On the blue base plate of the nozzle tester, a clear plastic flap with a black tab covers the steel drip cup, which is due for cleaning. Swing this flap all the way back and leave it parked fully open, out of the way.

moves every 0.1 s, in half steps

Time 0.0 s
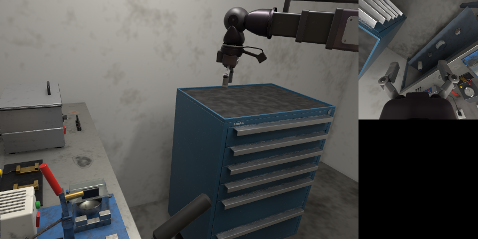C522 R540551457500600500466500406070e562502446

hold
R487500490499504498500
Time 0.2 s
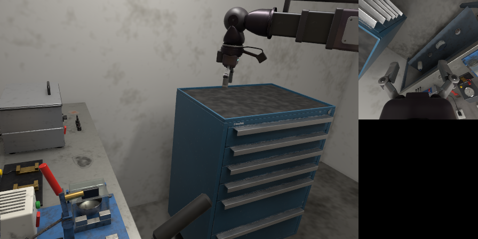C522 R539551456500600500466500406070e562502446

R470500476498508494500
R448500460495512488500
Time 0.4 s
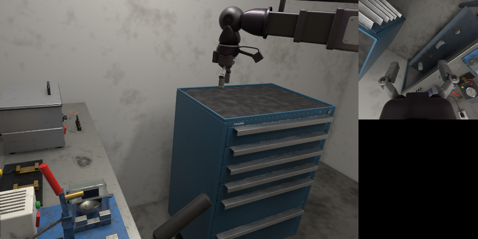C522 R535551453503600499462500407070e558502444

R431498445493518485500
R421498439490520485500
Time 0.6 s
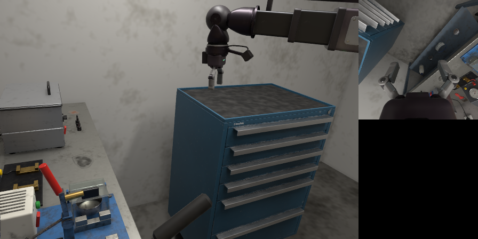C522 R527551447508600496456500410070e549502441

R419496437490520485500
R419494437490520485500
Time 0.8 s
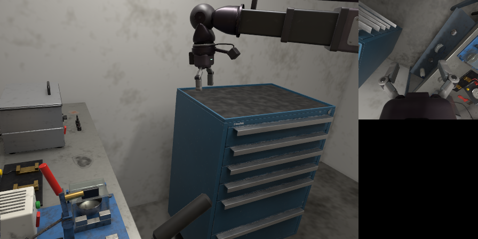C522 R518551440514599491449500414070e538502437

R418494436489520486500
R418492436489520486500
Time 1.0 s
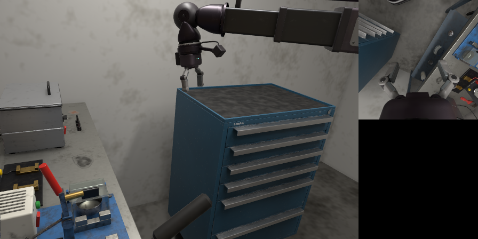C522 R509550432518597486442499418070e527502434

R419492437489522486500
R419490437487522487500
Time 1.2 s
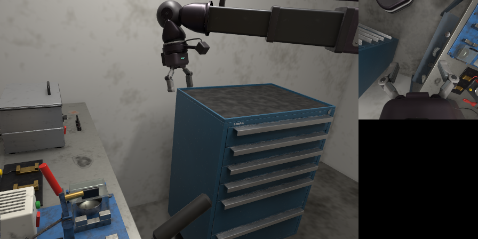C522 R500549425522596480436499423070e516502430

R419490437487520487500
R419488437487520487500
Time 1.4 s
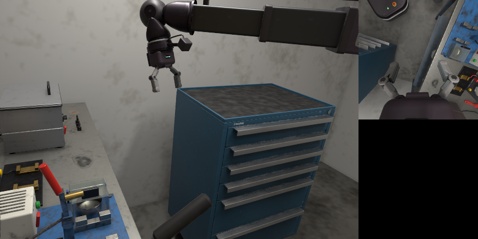C522 R491548418525593474430499429070e506502427

R419488434485520489500
R419486437484520490500
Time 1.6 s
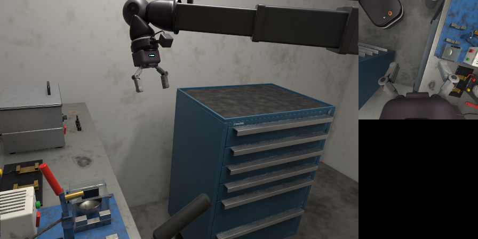C522 R482547411527591467425499434070e496502424

R419484437484520490500
R419484437484522490500
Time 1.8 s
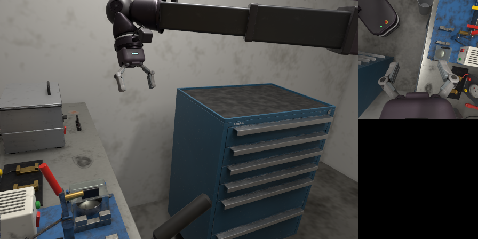C522 R473545404528587460420498440070e487502422

R418484436484522490500
R418482436484520490500
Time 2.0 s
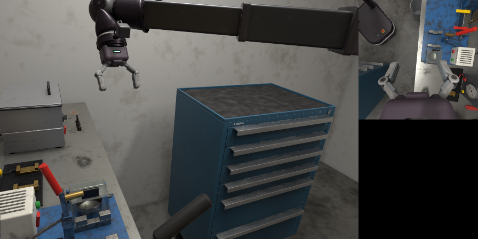C522 R464543397528584453415498447070e478502418

R419482437484520493500
R428484445485518494500
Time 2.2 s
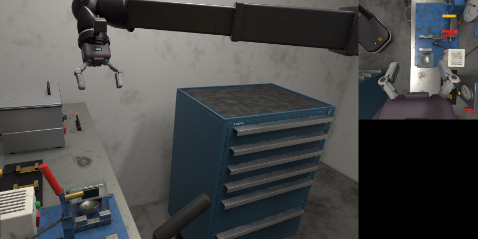C522 R456541390526580446411498454070e470502415

R445486455488516495500
R465490474492510496500
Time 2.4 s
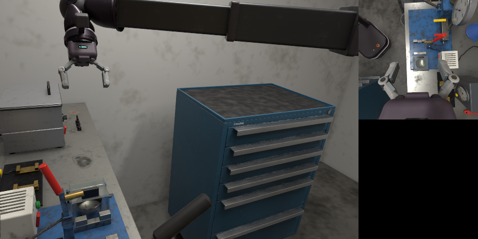C522 R450540386525577442409498458070e464502413

R487496490
hold
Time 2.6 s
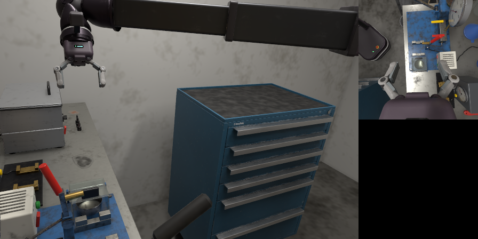C522 R449540385525577441409498459070e462502413

hold
R500500500
R500502500
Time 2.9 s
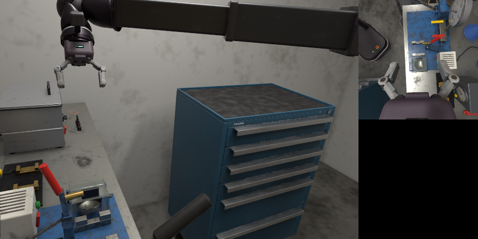C522 R449540385525577441409498459070e462502413

R500510500e503510500
R500522500e503522500
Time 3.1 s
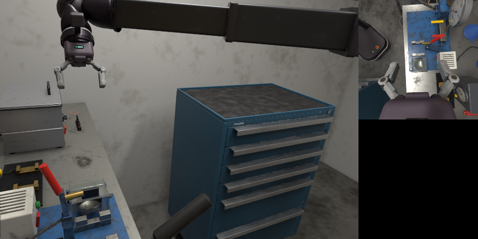C522 R450541385525577441409498459070e462503413

R500532500e501532502
R500540500e502538499
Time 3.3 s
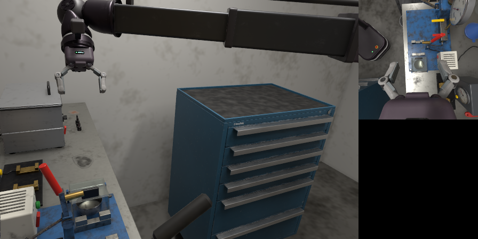C522 R449544385525577441409498459070e462507413

R500548500e503542497
R500556500e503544495
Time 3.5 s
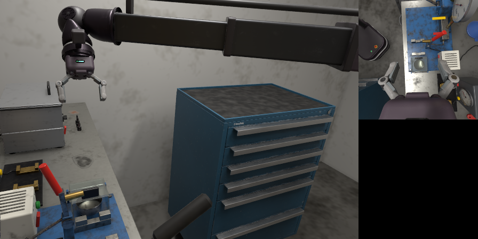C522 R450549385525577441409498459070e462512413

R500556500e505544496
R500554500497500500500e503544497
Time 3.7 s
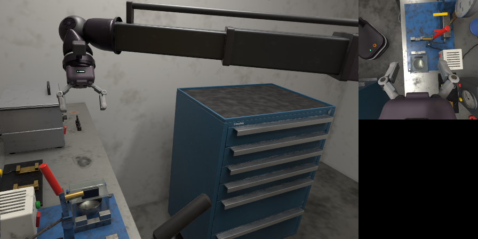C522 R449555385524578442409498459070e463517412

R500552500e502544499
R500550500e500544500
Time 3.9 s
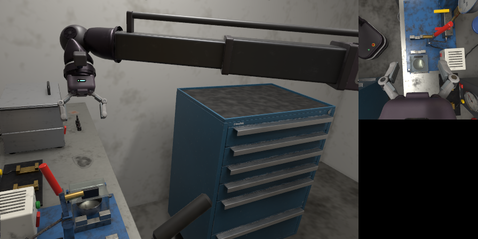C522 R449560385524578442409497459070e463522412

R500554500e502544499
R500554500e502544499
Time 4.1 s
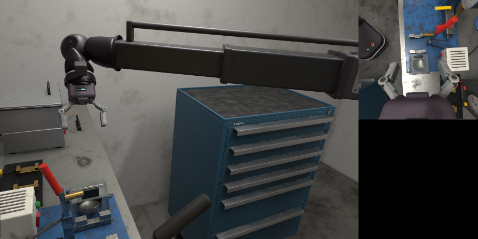C522 R449565385524578442409497459070e463527412

R500552500e500544500
R500550500e500544500
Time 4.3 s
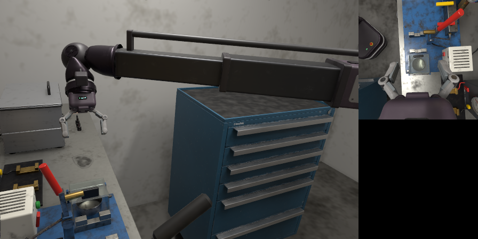C522 R449570385524578442409497459070e463532412

R500552500e500544500
R500552500e500544500
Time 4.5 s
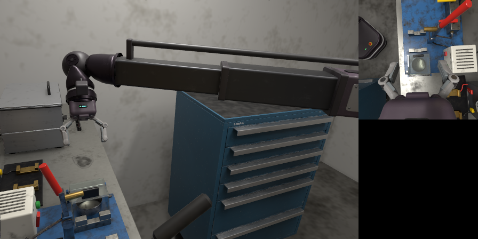C522 R449575385524578442409498459070e463537412

R500552500e500544500
R500550500e500544500
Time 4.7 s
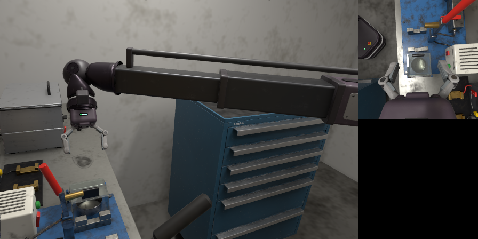C522 R449580385524578442409497459070e463542412

R501552502e500544500
R501552502e500544500
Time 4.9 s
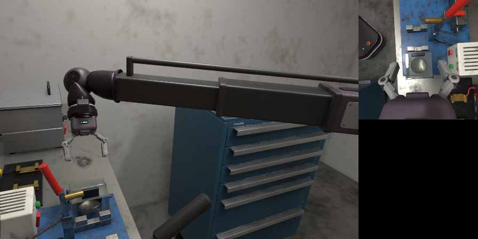C522 R450585385524578442409498459070e463547412

R500550500e500544500
R500546500e498544501
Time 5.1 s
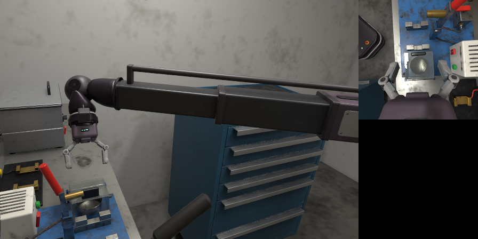C522 R450590385524578442409497459070e463552412

R500538500e498542504
R500524500e498528504
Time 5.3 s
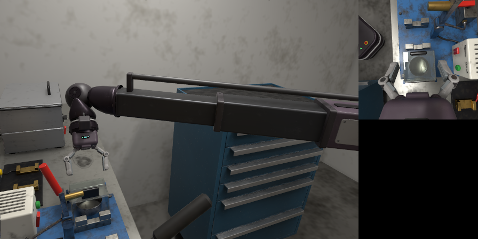C522 R450594385524577441409497459070e463556413

R500510500e498510501
R500500500
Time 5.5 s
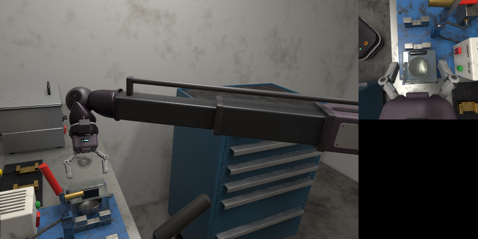C522 R450595385525577441409497459070e463558413

hold
hold
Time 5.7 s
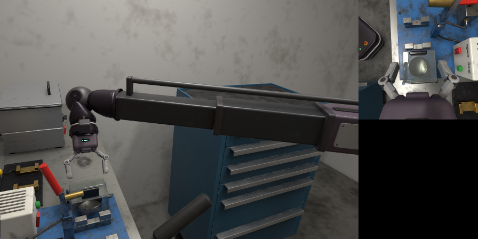C522 R450595385525577441409497459070e463558413

R504514492512500505500
R507528484526500512490
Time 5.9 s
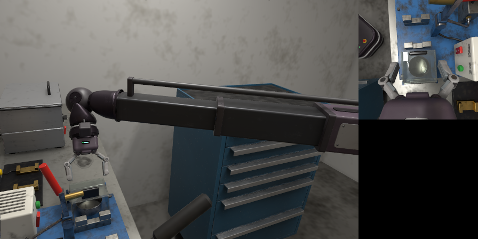C522 R450597384522581445409497459070e463558411

R508530478530500514500
R507526481529502513483
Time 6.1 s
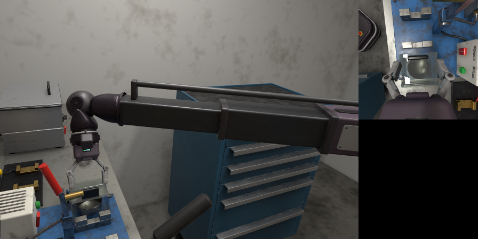C522 R451600382518587455409497459058e466558405

R507520486523502512500
R505512491515500508500
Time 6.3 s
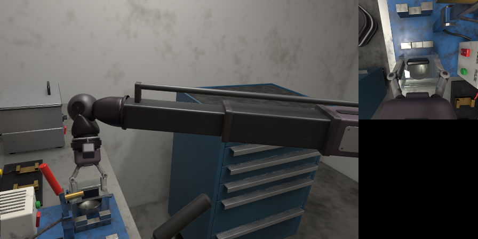C522 R452602380514591462409497459052e469558400

R502506496508500504500
hold
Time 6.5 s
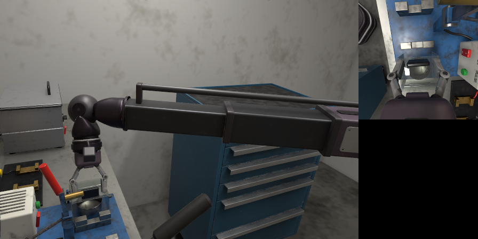C522 R452603380513592464409497459052e470558398

hold
R500498500500500500481
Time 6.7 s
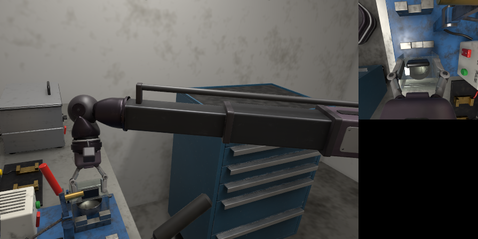C522 R452603380513592464409497459052e470558398

hold
R500500500
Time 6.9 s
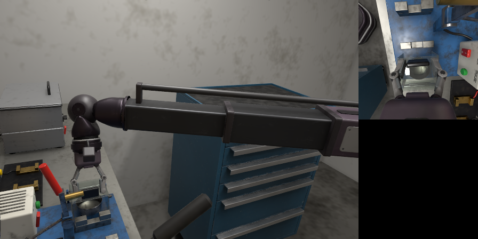C522 R452603380513592464409497459041e470558398

hold
hold
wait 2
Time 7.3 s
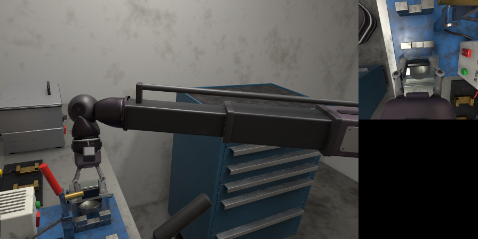C522 R452603380513592464409497459040e470558398

R500500500498500501490
hold
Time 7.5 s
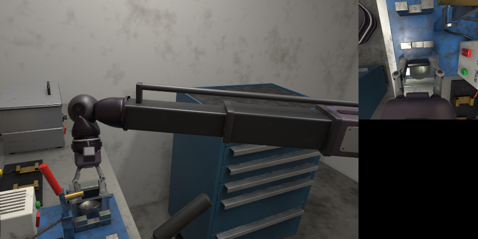C522 R452603380513592464409497459040e470558398

hold
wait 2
R497494503492500496500
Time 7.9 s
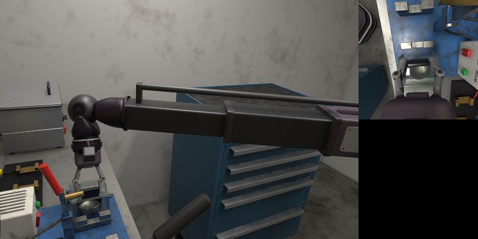C522 R452603380513592464409497459040e470558398

R496486508481500493500
R493480514475500489500
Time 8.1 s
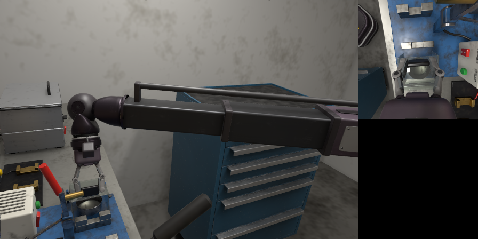C522 R451601381516589458409497459040e469558401

R490474519473500489500
R488470526473500489500
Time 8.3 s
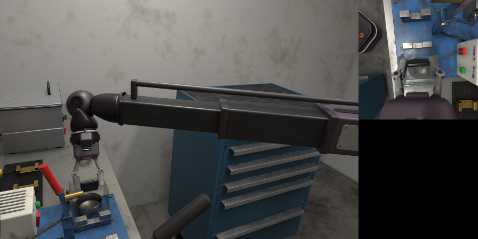C522 R450598383521583449409498460040e465558407

R484470531473500489500
R482472538477500491500
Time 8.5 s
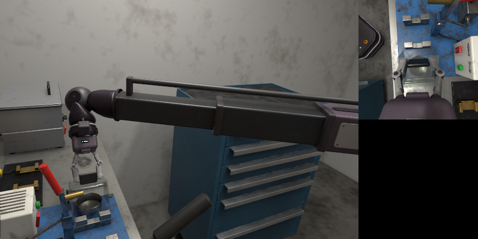C522 R449595386525577441409498459040e462558414

R480474542479502494500
R477480548483502496500
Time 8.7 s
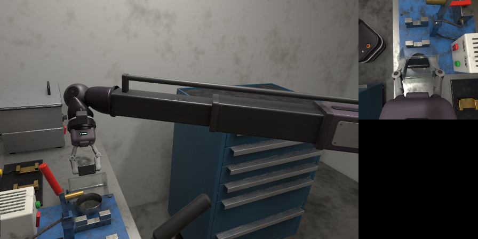C522 R447592391528571435409498459040e458558420

R477486550489502496500
R477494550
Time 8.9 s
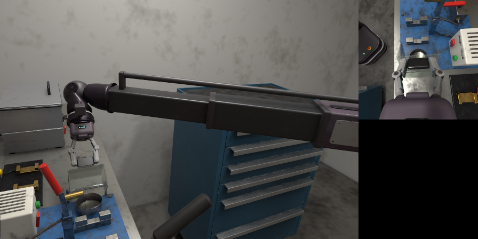C522 R444591396529567432409499459040e455558426

R476500549
R479508546505502503500
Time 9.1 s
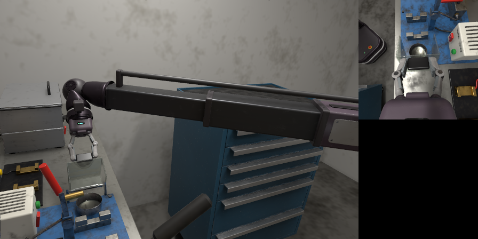C522 R442590401529567432409498459040e452558431

R479512543509502505500
R482516538512502508500
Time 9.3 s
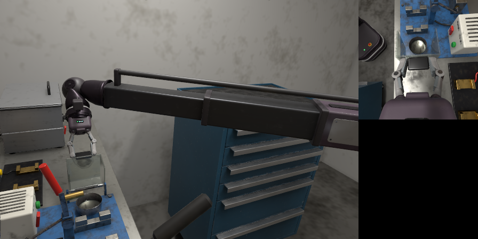C522 R440592406529569434409499459040e450558434

R484518531513504510500
R488516526514502507500
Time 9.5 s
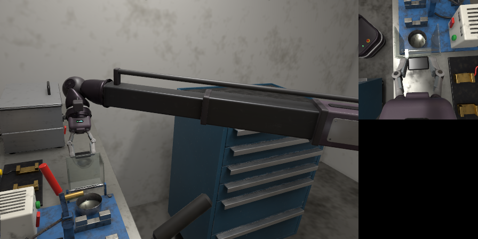C522 R438593409527572436409498459040e450558436

R489514522511502507500
R493510514507502505500
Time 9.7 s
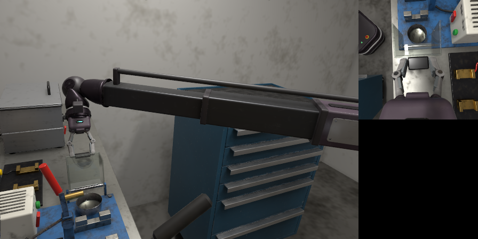C522 R438594410526575439409498459040e450558436

hold
hold
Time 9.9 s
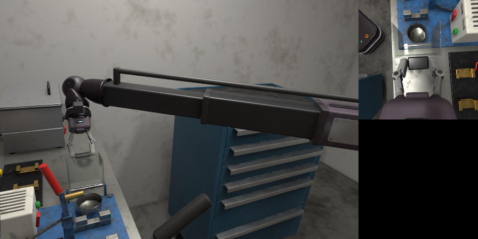C522 R438594410525575439409498459040e450558436

R495506509503502503530
hold
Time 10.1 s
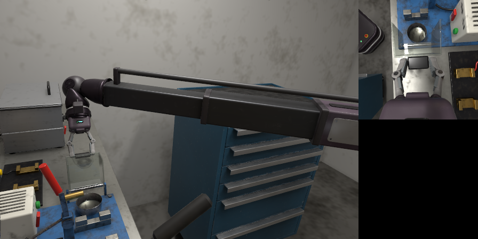C522 R437595411525576440409498459042e450558437

hold
hold
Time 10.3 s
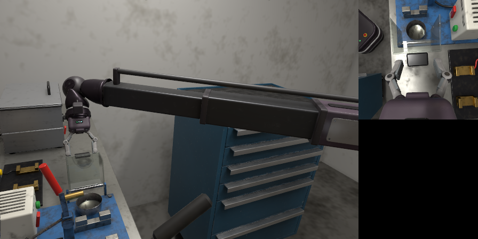C522 R437595412524576440409497460062e450558437

hold
hold
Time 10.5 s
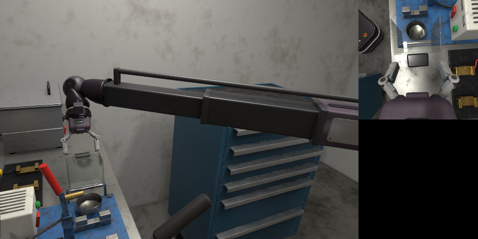C522 R437595412524576440408497460070e450558437

hold
hold
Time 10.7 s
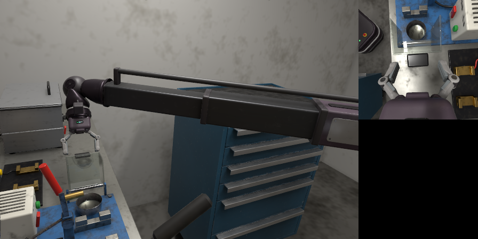C522 R437595411524576440408497460070e450558437

R500496500
R500486500e500486497
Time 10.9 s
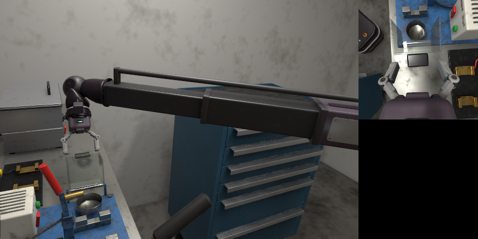C522 R437595411524576440408497460070e450558437

R500472500e500470497
R500458500e498462501
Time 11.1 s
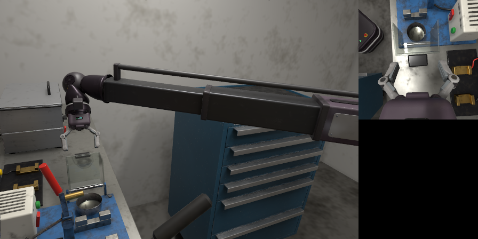C522 R437591411524576440408497460070e450555437

R500446500e498456504
R500444500e498456504
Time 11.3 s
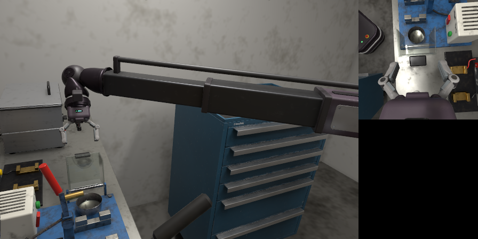C522 R437585411524576439408497460070e450550437

R500446500503500500500e498456501
R500448500e498456501
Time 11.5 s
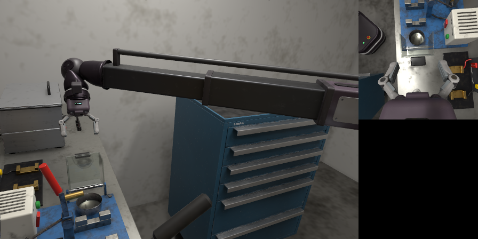C522 R437580411525575439408497460070e450545437

R500448500e500456500
R500446500e501456502
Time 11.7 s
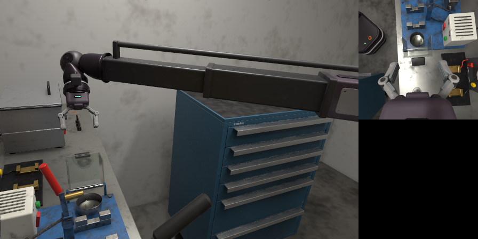C522 R437575411525575439408497460070e450540437

R500448500e500456500
R500450500e500456500
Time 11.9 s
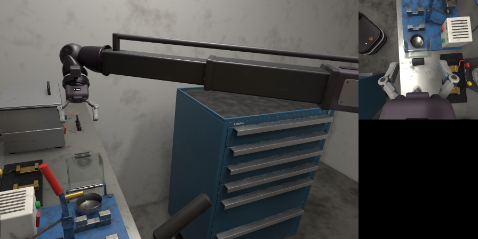C522 R437570411525575439408497460070e450535437

R500456500e503456497
R500468500e502464496
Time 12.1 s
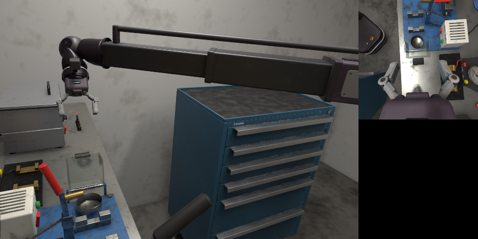C522 R437566411524576440408497460070e450530437

hold
R500498500
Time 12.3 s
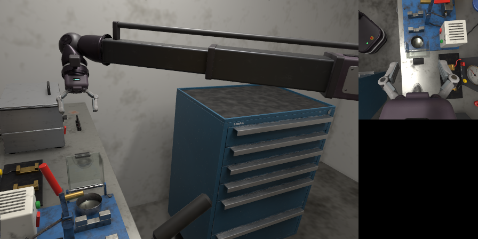C522 R437565411524577440408497460070e450528437

hold
hold
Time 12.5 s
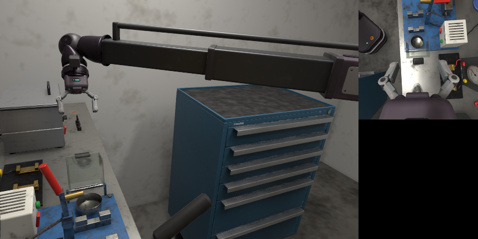C522 R437565411524577440408497460070e450528437

hold
hold
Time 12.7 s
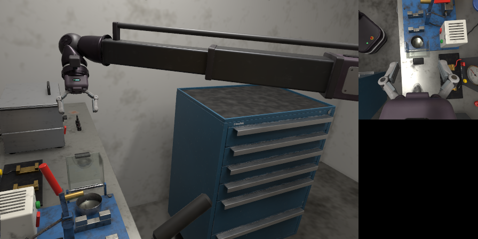C522 R437565411524577440408497460070e450528437

hold
hold
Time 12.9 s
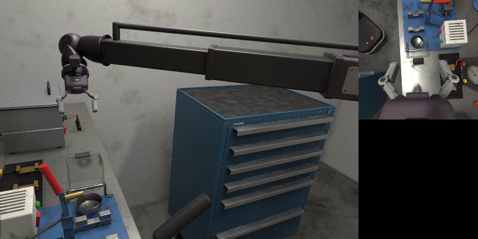C522 R437565411524577440408497460070e450528437

hold
hold
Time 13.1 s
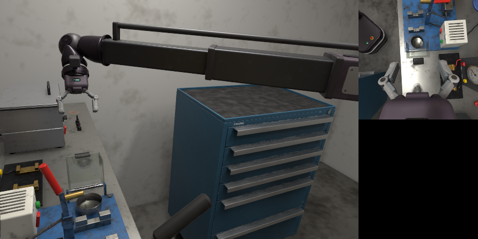C522 R437565411524577440408497460070e450528437

done
